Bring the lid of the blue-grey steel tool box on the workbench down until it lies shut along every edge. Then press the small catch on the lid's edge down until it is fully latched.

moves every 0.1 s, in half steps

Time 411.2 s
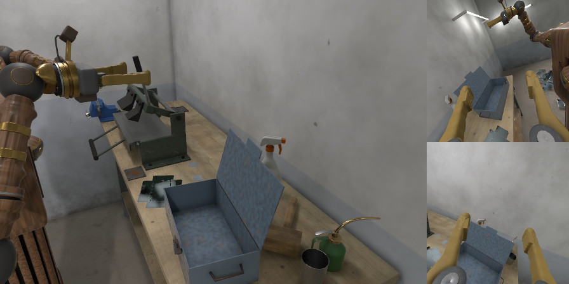C526 R460540419579507561562498421100e405594335 L389577512561510422421513440100e280560576

R496500497500500500460 L495498498
R503502501504502503460
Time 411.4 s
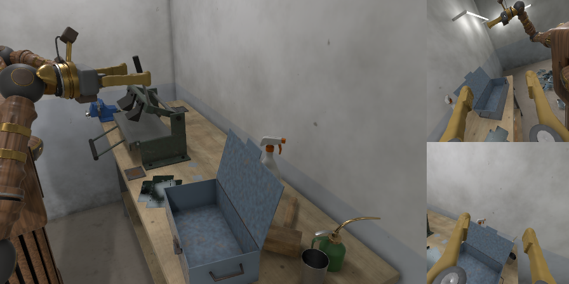C526 R460540419579507561561498421100e405594335 L389577512561510422421512440100e280560576

R512512507506508508460
R526524517512514516500
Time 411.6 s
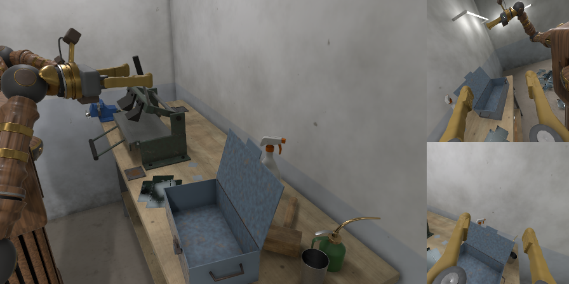C526 R461542420580508560560501420094e405594335 L389577512561510422421512440100e280560576

R537536527517520523500
R547544533522522527466
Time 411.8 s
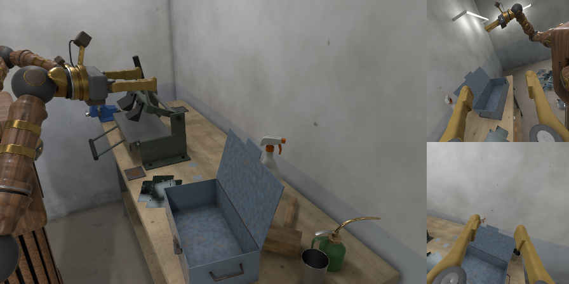C526 R465545423583511555554509417057e406592336 L389577513561510422421512440100e280560576

R549550534524524531500
R549550534524524531500
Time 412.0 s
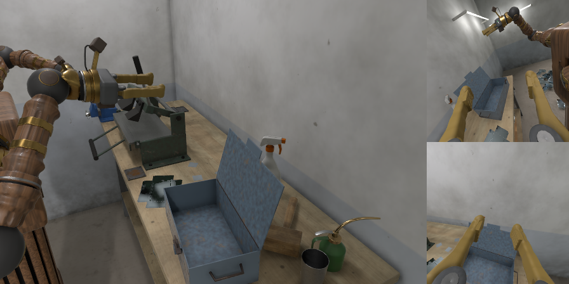C526 R469550426585515550547520414053e408590337 L389577513561510422421512440100e280560576

R549548534524526531500
R550548536522526532500
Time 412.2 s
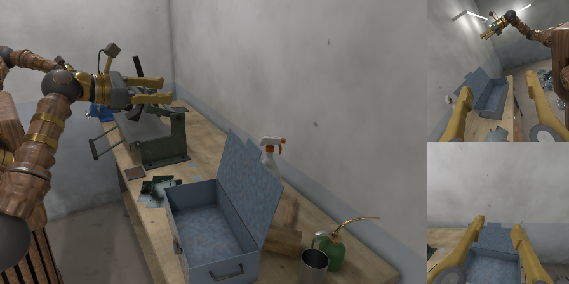C526 R474554429587519545539530413053e411586339 L389577512561510422421512440100e280560576

R550550536522526532500
R551550533524526531500
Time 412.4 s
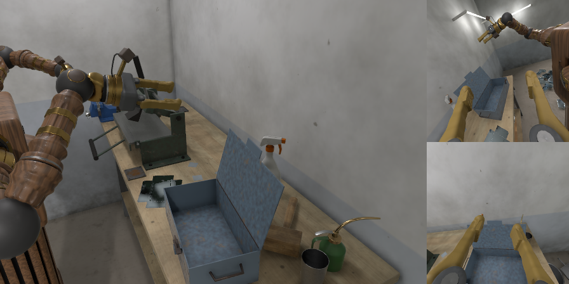C526 R479558432588525540529538412053e414583342 L389577513561510422421512440100e280560576

R549550534523526529500
R549550534524526531500
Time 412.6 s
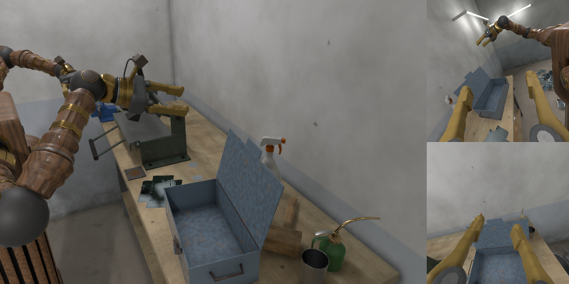C526 R483563435589530535519546413053e417579345 L389577512561510422421512440100e280560576

R548550537524524531500
R548550537524524531500
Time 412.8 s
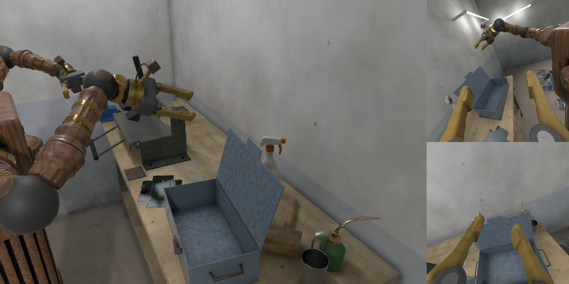C526 R488567439588536531508554416053e420576349 L389577513561510422421512440100e280560576

R548550535523524529500
R549550534523526529500
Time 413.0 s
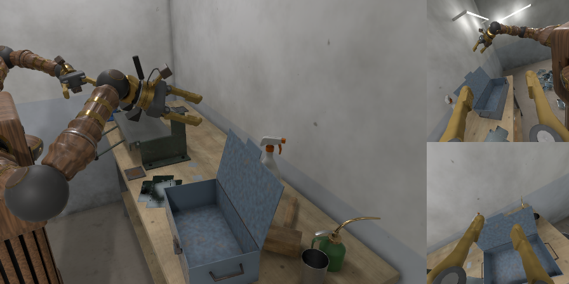C526 R492572442587541527497559419053e423574353 L389577513561510422421512440100e280560576

R548550535522526532500
R548550537522526532500
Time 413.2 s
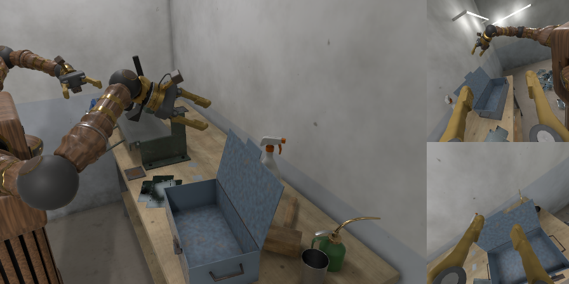C526 R497576445585547523485563424053e426571358 L389577512561510422421512440100e280560576

R547550538524524531500
R548552537523524529500
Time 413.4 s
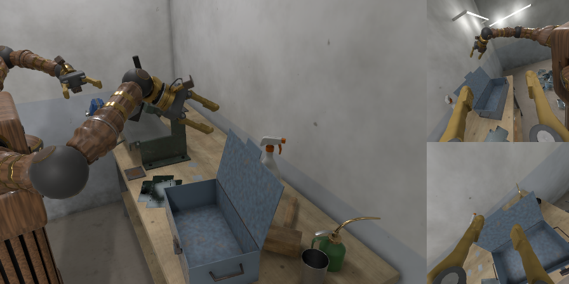C526 R501580448582554521474567430053e429569363 L389577513561510422421512440100e280560576

R548550535523524529500e545494594
R548550535523524529500
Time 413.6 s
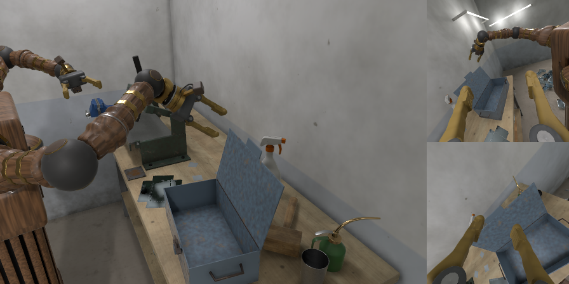C526 R506585451578559519464568437053e431569368 L389577512561510422421512440100e280560576

R547550538524526531500
R545550538524526531500
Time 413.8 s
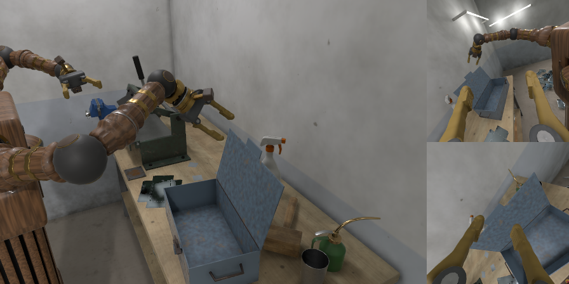C526 R510589455574565517453568445053e434569373 L389577513561510422421512440100e280560576

R545550538524526531500
R544550537523524529500
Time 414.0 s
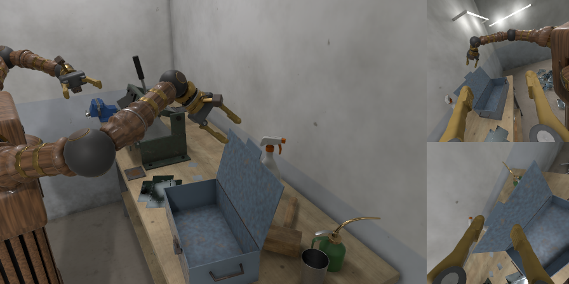C526 R514594458569571516442567453053e436569380 L389577513561510422421512440100e280560576

R544550537523524529500
R540548534522522527500
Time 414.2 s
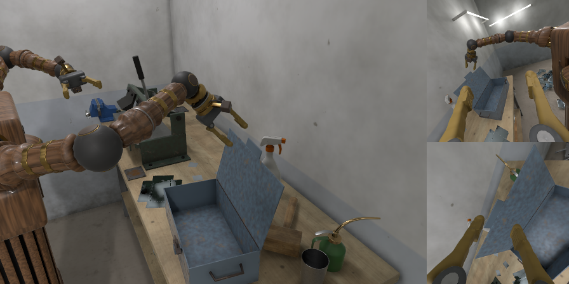C526 R519598461564575516434564462053e438569386 L389577512561510422421512440100e280560576

R535542532519520526500
R526532523516516519500
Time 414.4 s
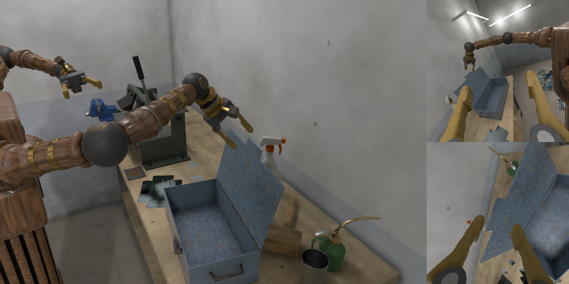C526 R522602464559579517427561469053e439570392 L389577513561510422421512440100e280560576

R516522515511512515500
R505512506
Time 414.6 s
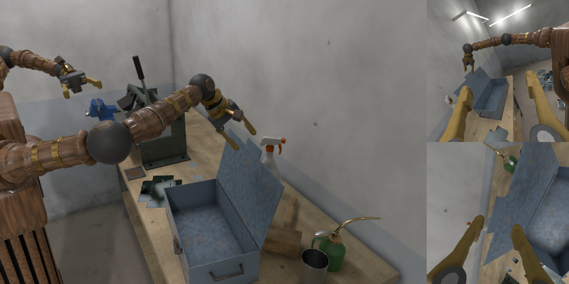C526 R524604465556581517423559474053e440571396 L389577513561510422421512440100e280560576

hold
R496500500
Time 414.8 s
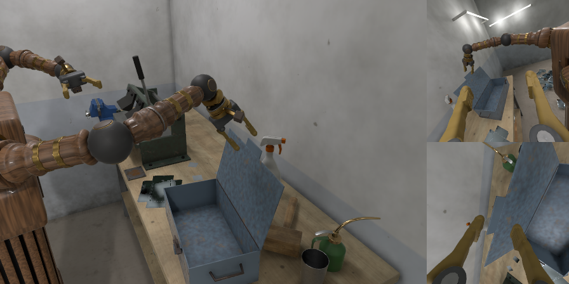C526 R525604466556581518423558475053e440571397 L389577512561510422421512440100e280560576

R495498498
R494498496500500500500
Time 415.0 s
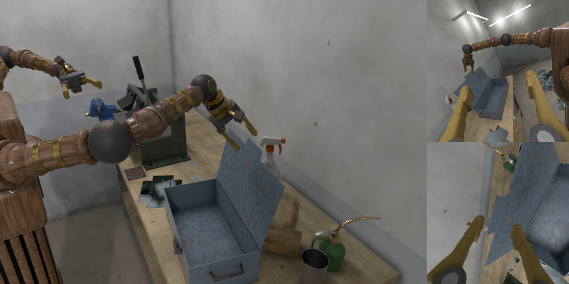C526 R525604466556581518423558475053e440571397 L389577513561510422421512440100e280560576

hold
R496502495
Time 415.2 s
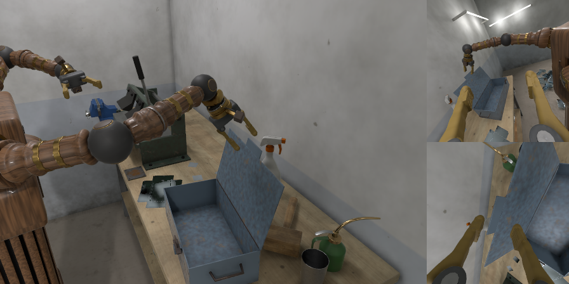C526 R525604466556581518423558475053e440571397 L389577513561510422421512440100e280560576

R506514499
R520530504
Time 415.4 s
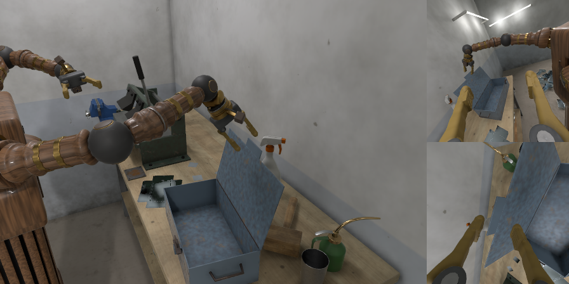C526 R526606466556581518423558475053e440572398 L389577512561510422421512440100e280560576

R524542509
R521544512502500499500
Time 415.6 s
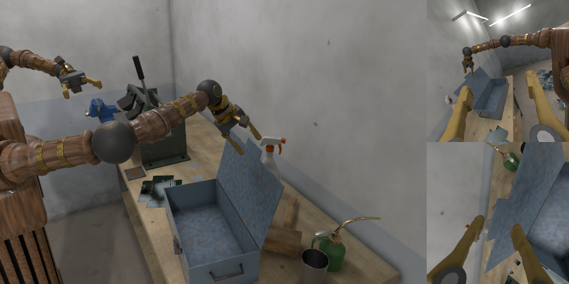C526 R529609467555581518423558475053e441573401 L389577513561510422421512440100e280560576

R511536510
R504522503501500497491 L495498498
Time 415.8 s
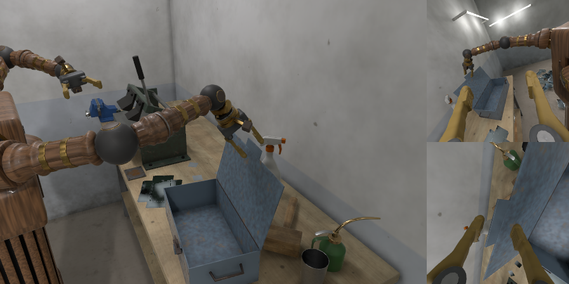C526 R531613468556581518423558476053e441575403 L389577513561510422421512440100e280560576

R486506489503502492500
R463494482505500487483
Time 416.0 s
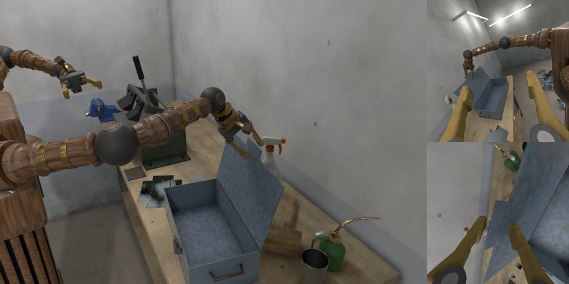C526 R531613467557580518424560476040e442576403 L389577513561510422421512440100e280560576

R433486476506500484500
R410486470505500487495
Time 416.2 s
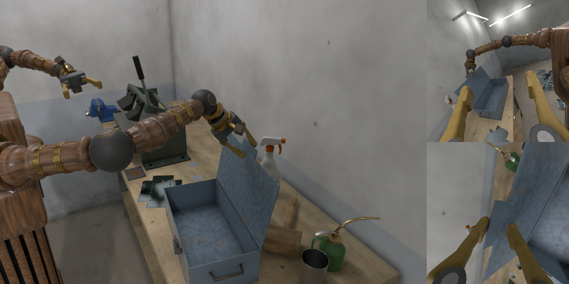C526 R525612466562576520427565477031e441575395 L389577513561510422421512440100e280560576

R392490465505500491500
R384500460502500495493
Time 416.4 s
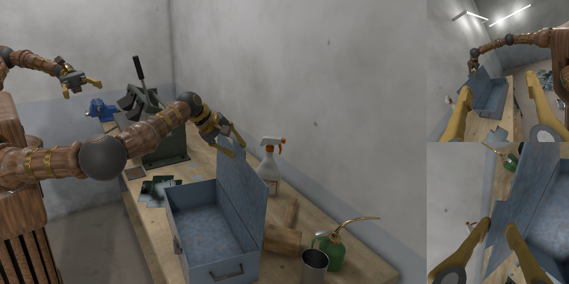C526 R516611463564574520429567478027e439575386 L389577513561510421421512440100e280560576

R379510460e489514450
R378522458498500501496e490520456
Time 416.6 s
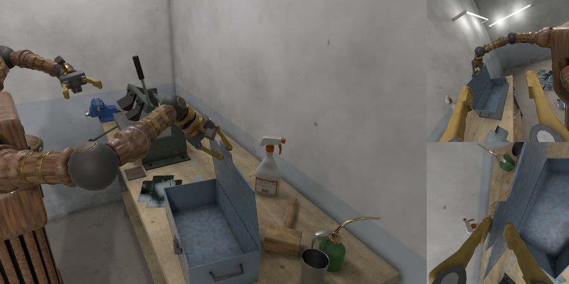C526 R507612460565573521430568478021e437575378 L389577513561510421421512440100e280560576

R381536459499500503500
R386548461
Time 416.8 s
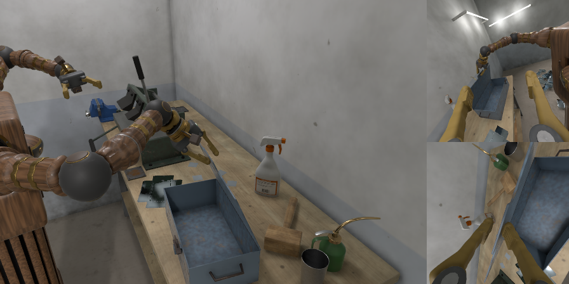C526 R497615457565573521430568478020e435577372 L389577513561510421421512440100e280560576

R392560463
R400570466
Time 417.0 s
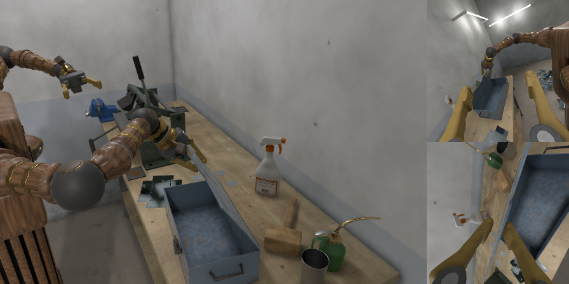C526 R488620454564574521430568478020e433579367 L389577512561510421421512440100e280560576

R408582469
R416590471499500503508
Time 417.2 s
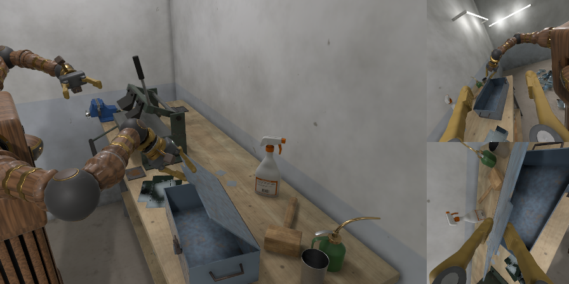C526 R480627452564574521430568478020e432582364 L389577512561510421421512440100e280560576

R429594476e507550506
R440594480499500503513e507578506 Le530496503
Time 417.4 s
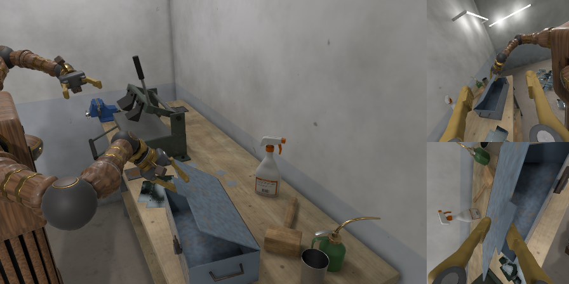C526 R475635450564574520429567478032e431585361 L389577512561510422421512440100e280560576

R452594483e504602509
R459600484500500500500e499610507
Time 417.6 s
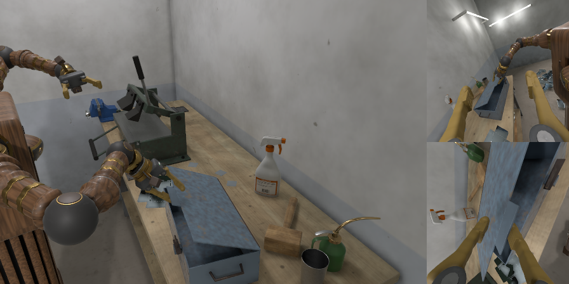C526 R471643449564574521429567478035e430592360 L389577513561510422421512440100e280560576

R466602485500500500505e494608510
R473604486e491598513
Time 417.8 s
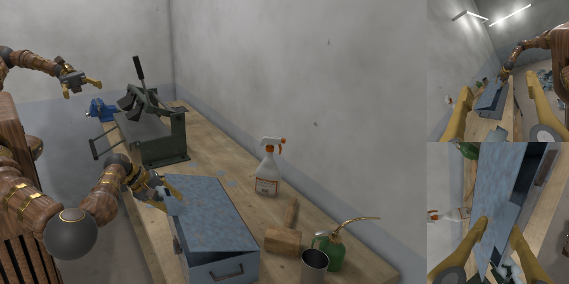C526 R468652448564574521429567478040e429601359 L389577513561510422421512440100e280560576

R480594490e491586518
R486578493e494570520
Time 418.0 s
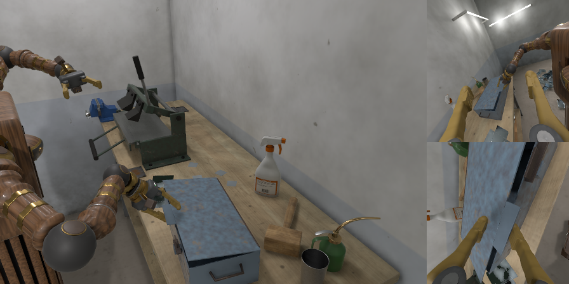C526 R467660448564574521429567478040e427608359 L389577513561510422421512440100e280560576

R491560495e497556521
R494542496e500544524
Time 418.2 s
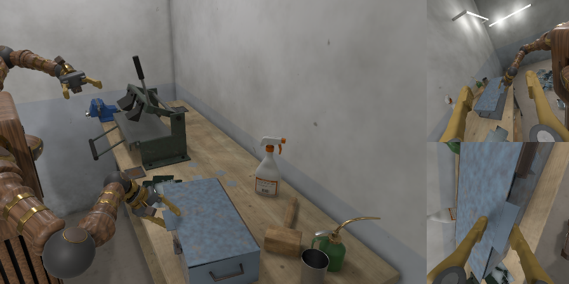C526 R466665447564574521429567478040e426612359 L389577512561510422421512440100e280560576

R490526494499500503500
R480512490496500511500
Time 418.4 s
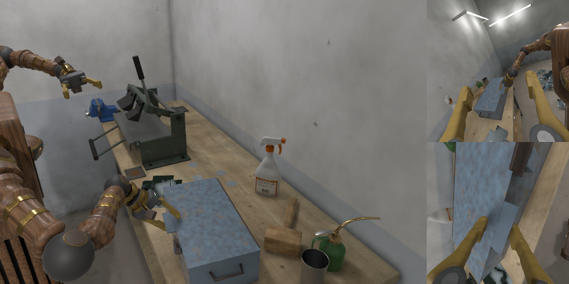C526 R466667447563575520429566478040e425614359 L389577513561510422421512440100e280560576

R468500480492500521500
R462488467489500532500
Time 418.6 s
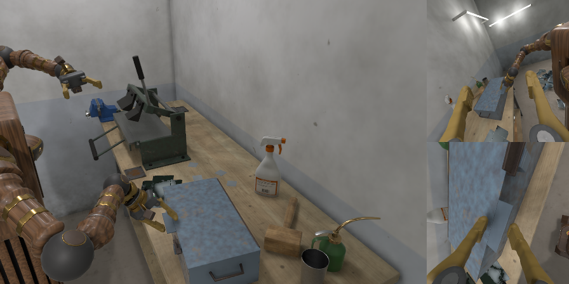C526 R463667446558579519424561477040e425613359 L389577513561510422421512440100e280560576

R465478455487500537500
R477470447487500542500
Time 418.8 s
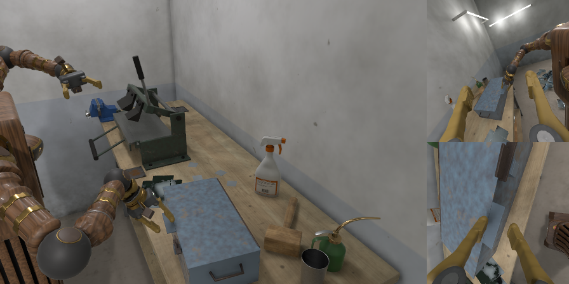C526 R461665442549586516418552474040e425610357 L389577513561510422421512440100e280560576

R491466440486500544500
R509462436486500544500
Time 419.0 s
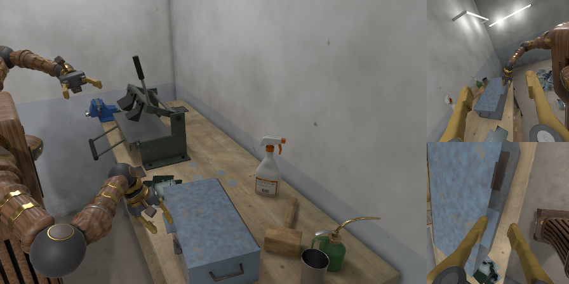C526 R460662437538592512412540472040e424606354 L389577513561510422421512440100e280560576

R524462433486500544496
R536462432486500544500
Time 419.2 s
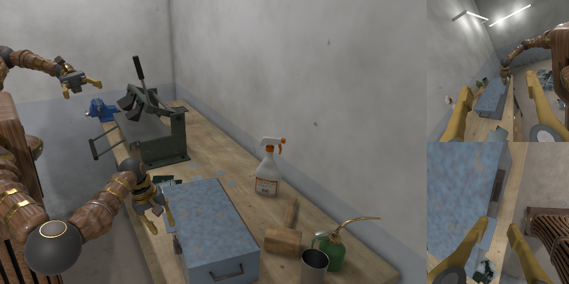C526 R463659432526596508408527471036e424602353 L389577513561510422421512440100e280560576

R546468434487500542494
R548474442489500538500
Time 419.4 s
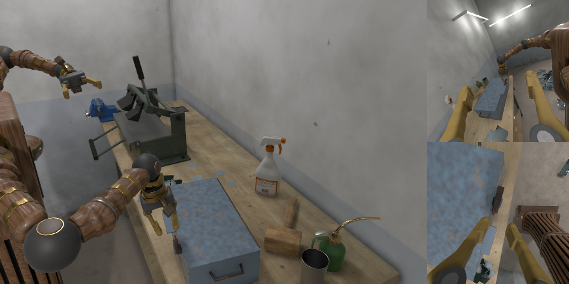C526 R467656426514599504406514470032e424600352 L389577513561510422421512440100e280560576

R542482453490500531500
R530488466493500523500e533524551
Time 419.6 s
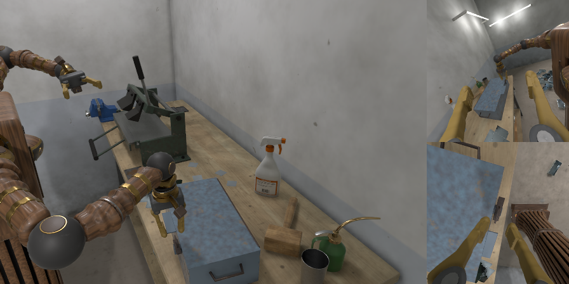C526 R471655422504600502405505470032e425600354 L389577513561510422421512440100e280560576

R518494478495500513500
R507498488
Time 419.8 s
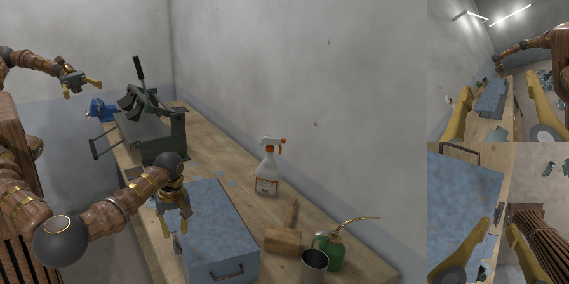C526 R472655421500600501405500470032e426601355 L389577513561510422421512440100e280560576

hold
R498498496
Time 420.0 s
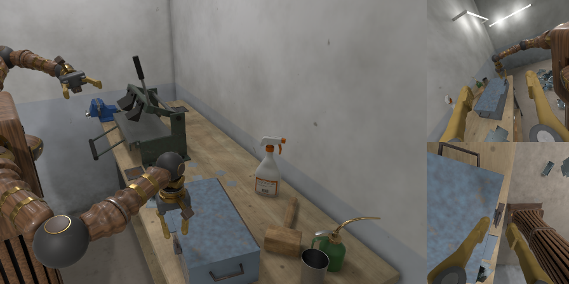C526 R473655421500600500405500470032e426601355 L389577513561510422421512440100e280560576

hold
hold
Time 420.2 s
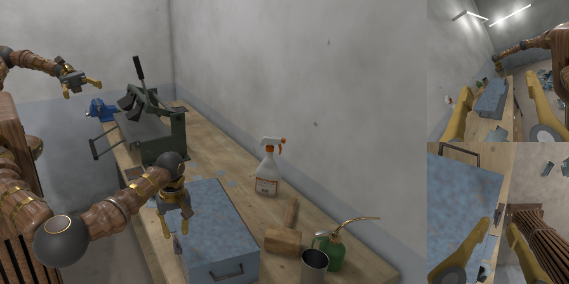C526 R473655421500600500405500470032e426601355 L389577513561510422421512440100e280560576

hold
hold
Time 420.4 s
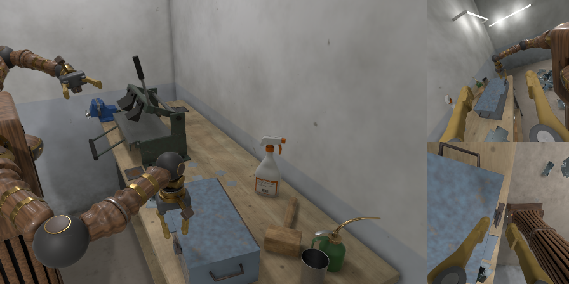C526 R473655421500600500405500470032e426601355 L389577513561510422421512440100e280560576

R497498495
hold
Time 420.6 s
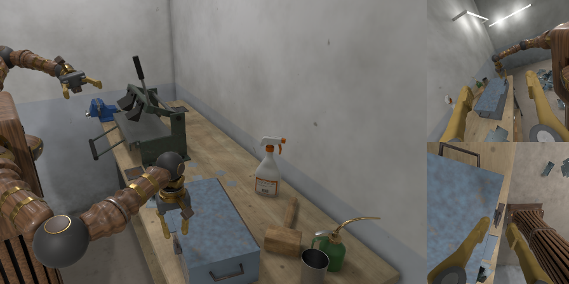C526 R473655420500600500405500470032e426601355 L389577513561510422421512440100e280560576

hold
hold
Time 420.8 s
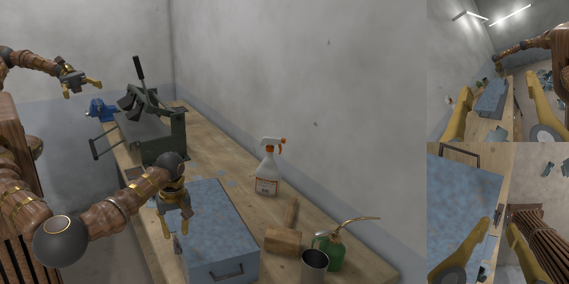C526 R473654420500600500405500470032e426601355 L389577513561510422421512440100e280560576

R496516497
R496532497
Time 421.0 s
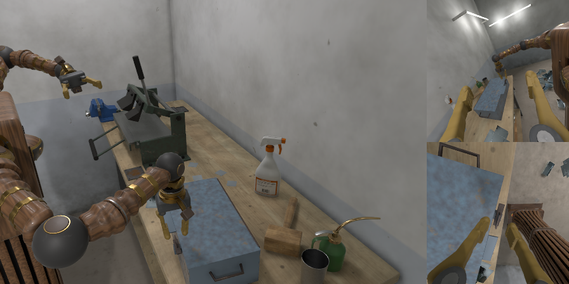C526 R473656420500600500405500470032e426601355 L389577513561510422421512440100e280560576

R496542495498500501500
R496540497
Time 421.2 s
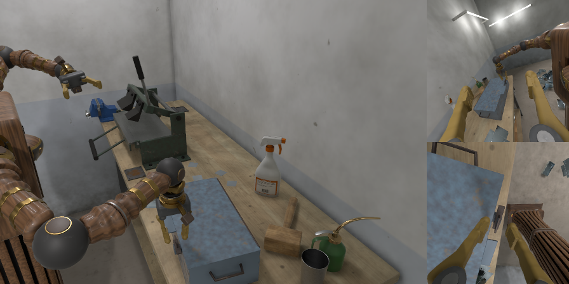C526 R473659420500600500405500470032e426602355 L389577512561510422421512440100e280560576

R496528497
R496518497500498500468
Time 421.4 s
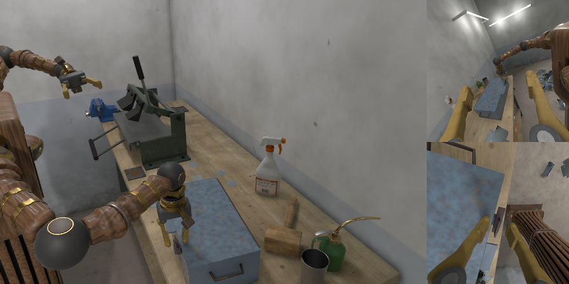C526 R472662420499600499405499470032e426603356 L389577513561510422421512440100e280560576

R496508497502496499500
R496504497502488499500
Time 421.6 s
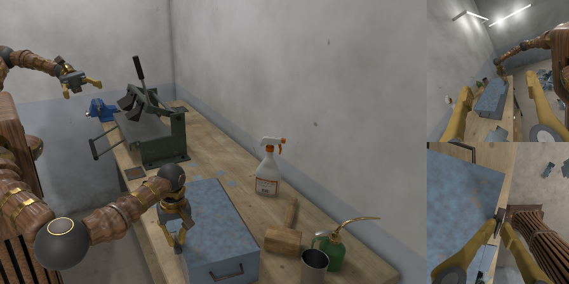C526 R473663420500600500405500469004e426603356 L389577513561510422421512440100e280560576

R496502497502460499500
R496500497500426500500
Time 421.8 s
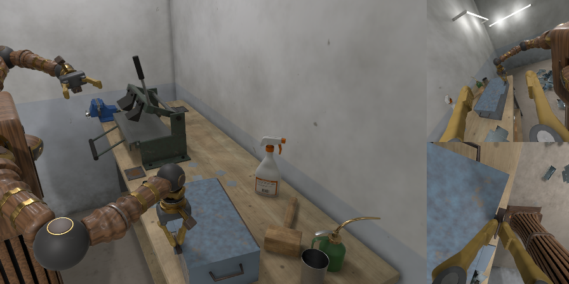C526 R473663420500600500409500458003e426603355 L389577513561510422421512440100e280560576

R496500497500392500500e520516533
R496500497500374500500
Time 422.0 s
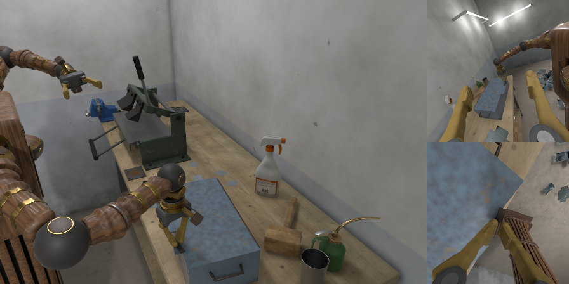C526 R473663420500600500427500432003e426603356 L389577513561510422421512440100e280560576

R495500498500364500500
R494500496500362500500
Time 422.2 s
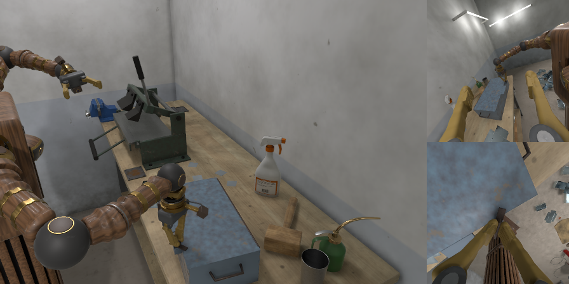C526 R473663420500600500459500409003e426603356 L389577513561510422421512440100e280560576

R494500496500362500500e516518528
R494500496500364500500
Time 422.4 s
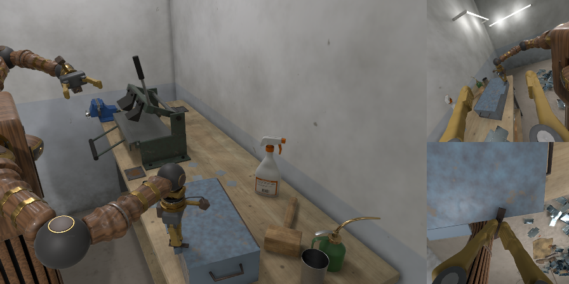C526 R473663420500600500497500400003e426602356 L390577513561510422421512440100e280560576

R493500494500380500500
R493500494500404500500
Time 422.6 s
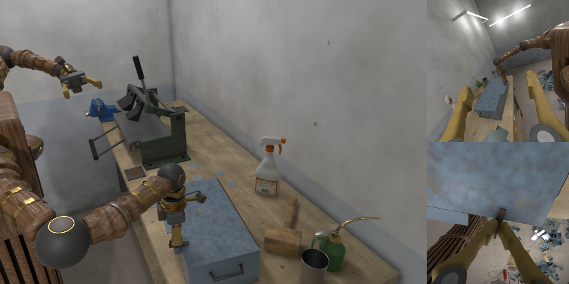C526 R473663421500600500531500405005e426602356 L389577513561510422421512440100e280560576

R495500494500440500500
R495502494500468500500
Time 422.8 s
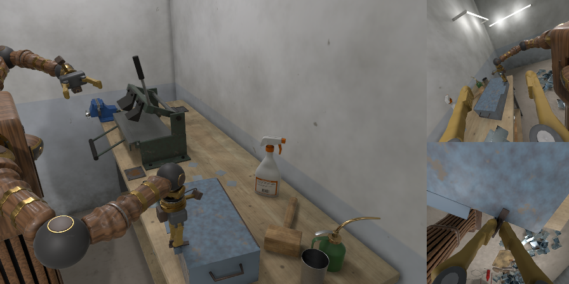C526 R473663421500600500546500411007e426602356 L389577513561510422421512440100e280560576

R495502494
hold
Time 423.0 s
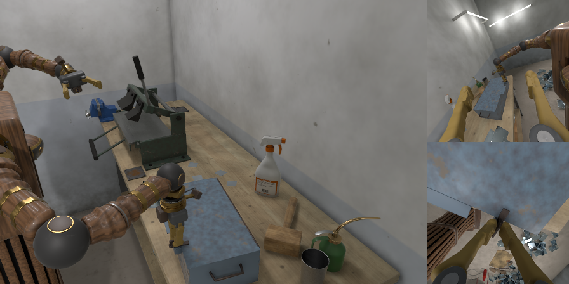C526 R473663421500600500548500412007e426602356 L389577513561510422421512440100e280560576

hold
R495502494500478500500
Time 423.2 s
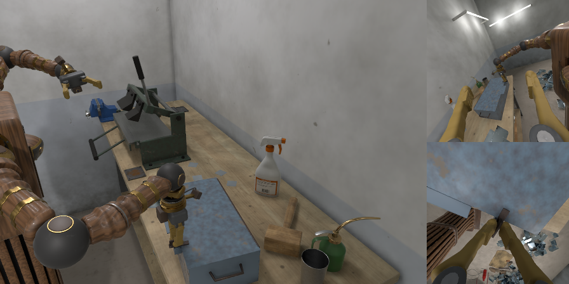C526 R473663421500600500548500412007e426602356 L389577513561510422421512440100e280560576

R495502494500462500500
R495502494500462500500
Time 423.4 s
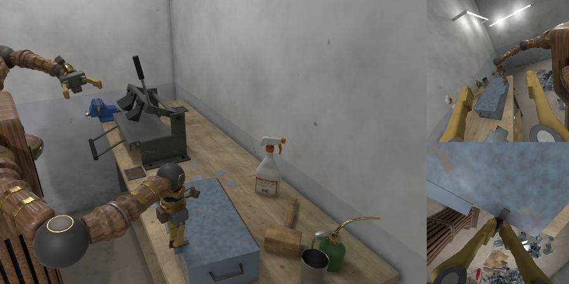C526 R473663421500600500557500418009e426602355 L389577513561510422421512440100e280560576

hold
hold
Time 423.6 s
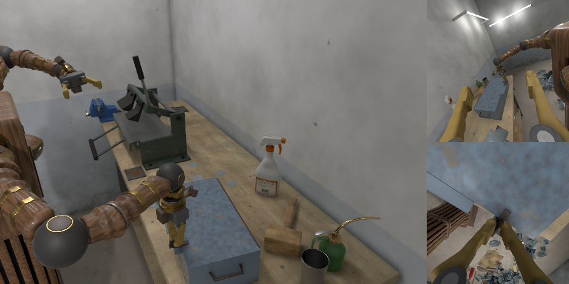C526 R473663421500600500562500421010e426602355 L389577513561510422421512440100e280560576

hold
hold
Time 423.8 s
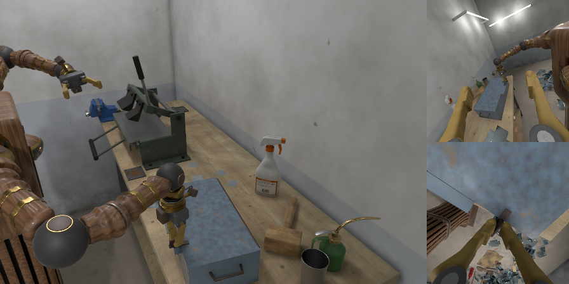C526 R473663421500600500562500421010e426602355 L389577513561510422421512440100e280560576

R497502493498494501522
hold
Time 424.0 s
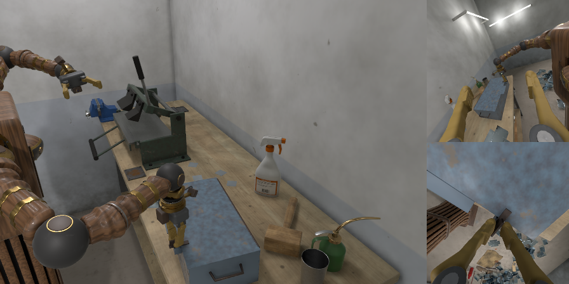C526 R472663420500600500563500422017e426602355 L389577513561510422421512440100e280560576

R497502495500496500500
hold
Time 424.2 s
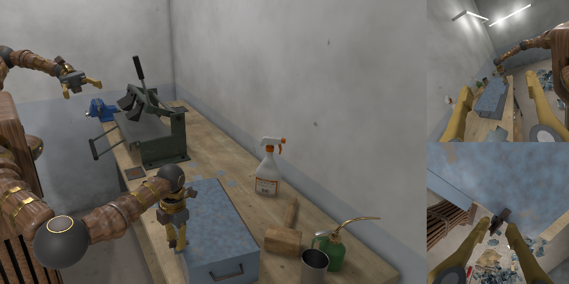C526 R472663420500600500564500423032e426602355 L389577512561510422421512440100e280560576

hold
hold
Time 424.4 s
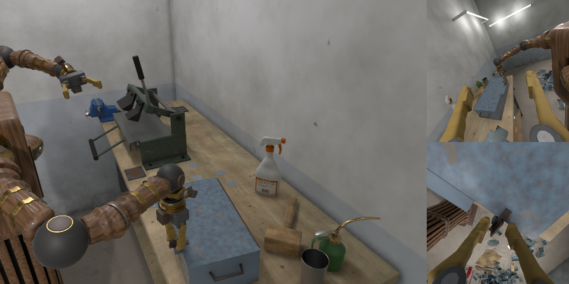C526 R472663420500600500564500423032e426602355 L389577513561510422421512440100e280560576

R496484497
R496462497
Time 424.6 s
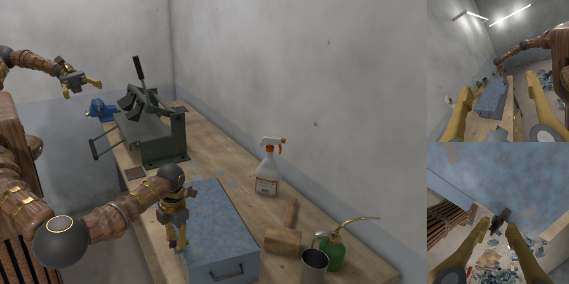C526 R472662420500600500564500423032e426602355 L389577512561510422421512440100e280560576

R492430497500500500540
R480402496500500500540e517494523
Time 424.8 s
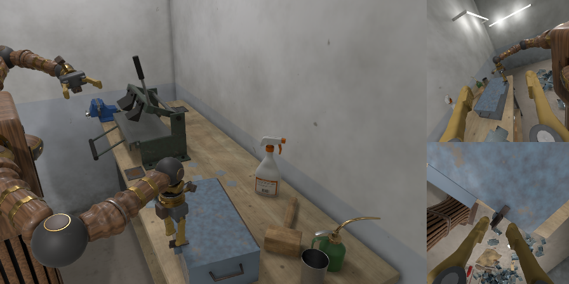C526 R472656420500600500564500423041e426600355 L389577513561510422421512440100e280560576

R466390494500500500540
R452398492500500500540
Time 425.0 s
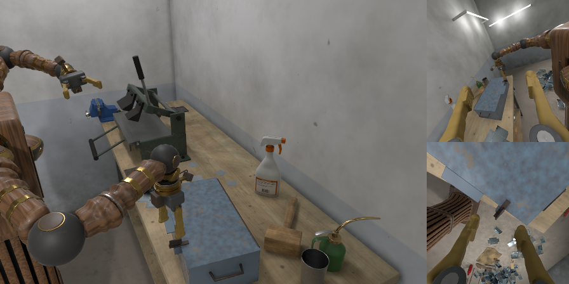C526 R469647420500600500564500423079e425598354 L389577513561510422421512440100e280560576

R453422489500500500531
R468456493
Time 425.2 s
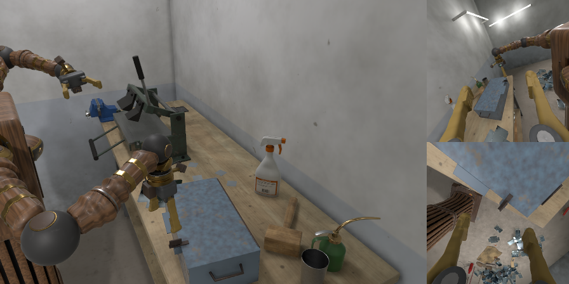C526 R465640419501600500564500423100e424596352 L389577512561510422421512440100e280560576

hold
hold
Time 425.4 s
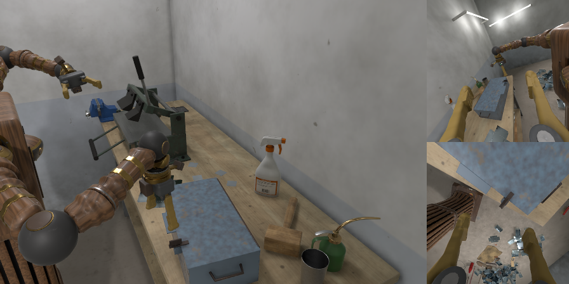C526 R464639419500600500564500423100e424595351 L389577513561510422421512440100e280560576

hold
hold
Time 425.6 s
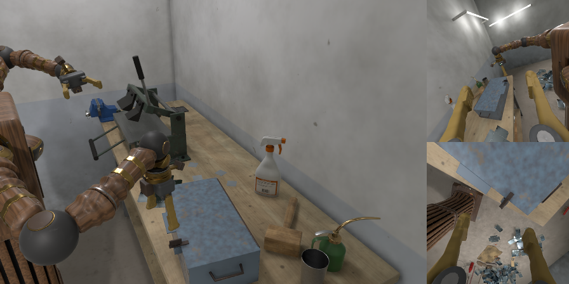C526 R465639419500600500564500423100e424595352 L389577513561510422421512440100e280560576

R496498497
hold
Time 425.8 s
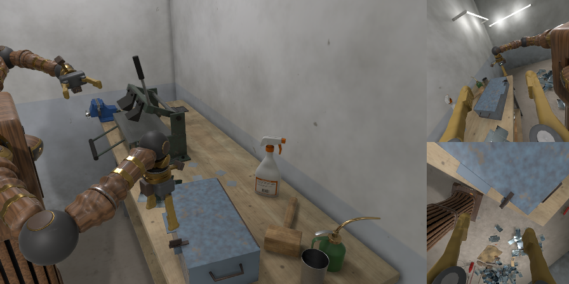C526 R464639419500600500564500423100e424595352 L389577513561510422421512440100e280560576

hold
hold
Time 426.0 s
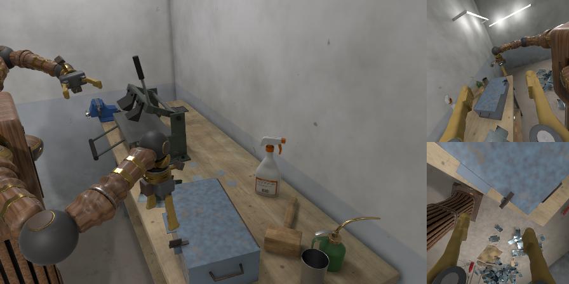C526 R465639419500600500564500423100e424595352 L389577513561510422421512440100e280560576

hold
hold
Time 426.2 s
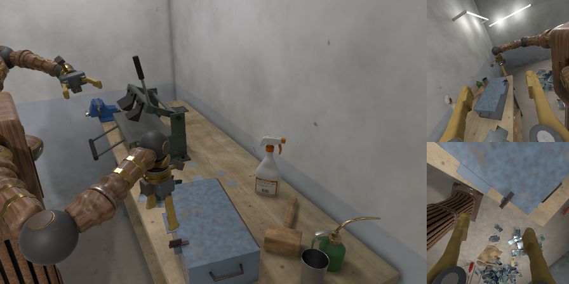C526 R464639419500600500564500423100e424595352 L389577513561510422421512440100e280560576

hold
hold
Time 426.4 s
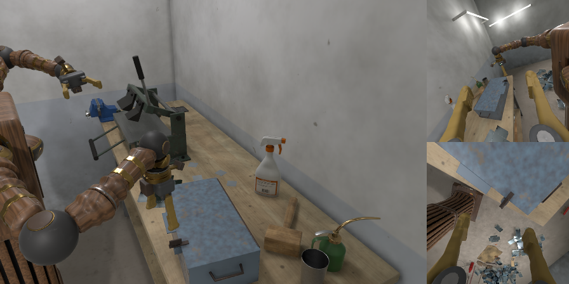C526 R465639419500600500564500423100e424595352 L389577513561510422421512440100e280560576

hold
hold
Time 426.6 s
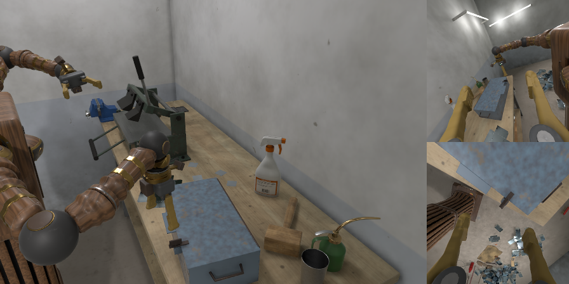C526 R465639419500600500564500423100e424595352 L389577513561510422421512440100e280560576

hold
hold
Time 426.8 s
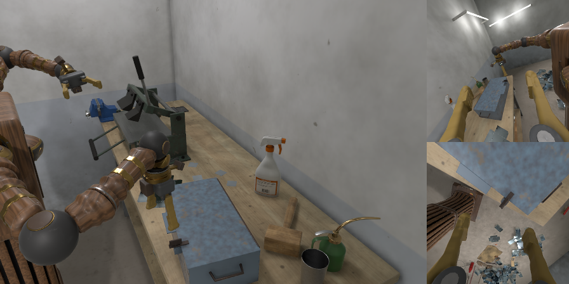C526 R465639419500600500564500423100e424595352 L389577513561510422421512440100e280560576

hold
hold
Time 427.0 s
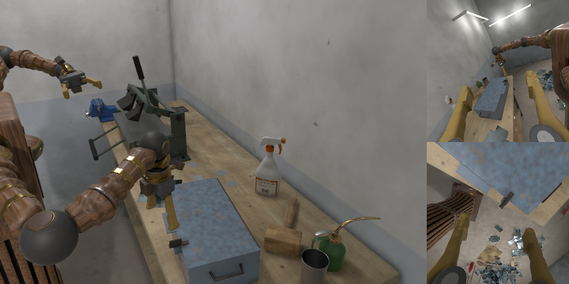C526 R465639419500600500564500423100e424595352 L389577513561510422421512440100e280560576

done
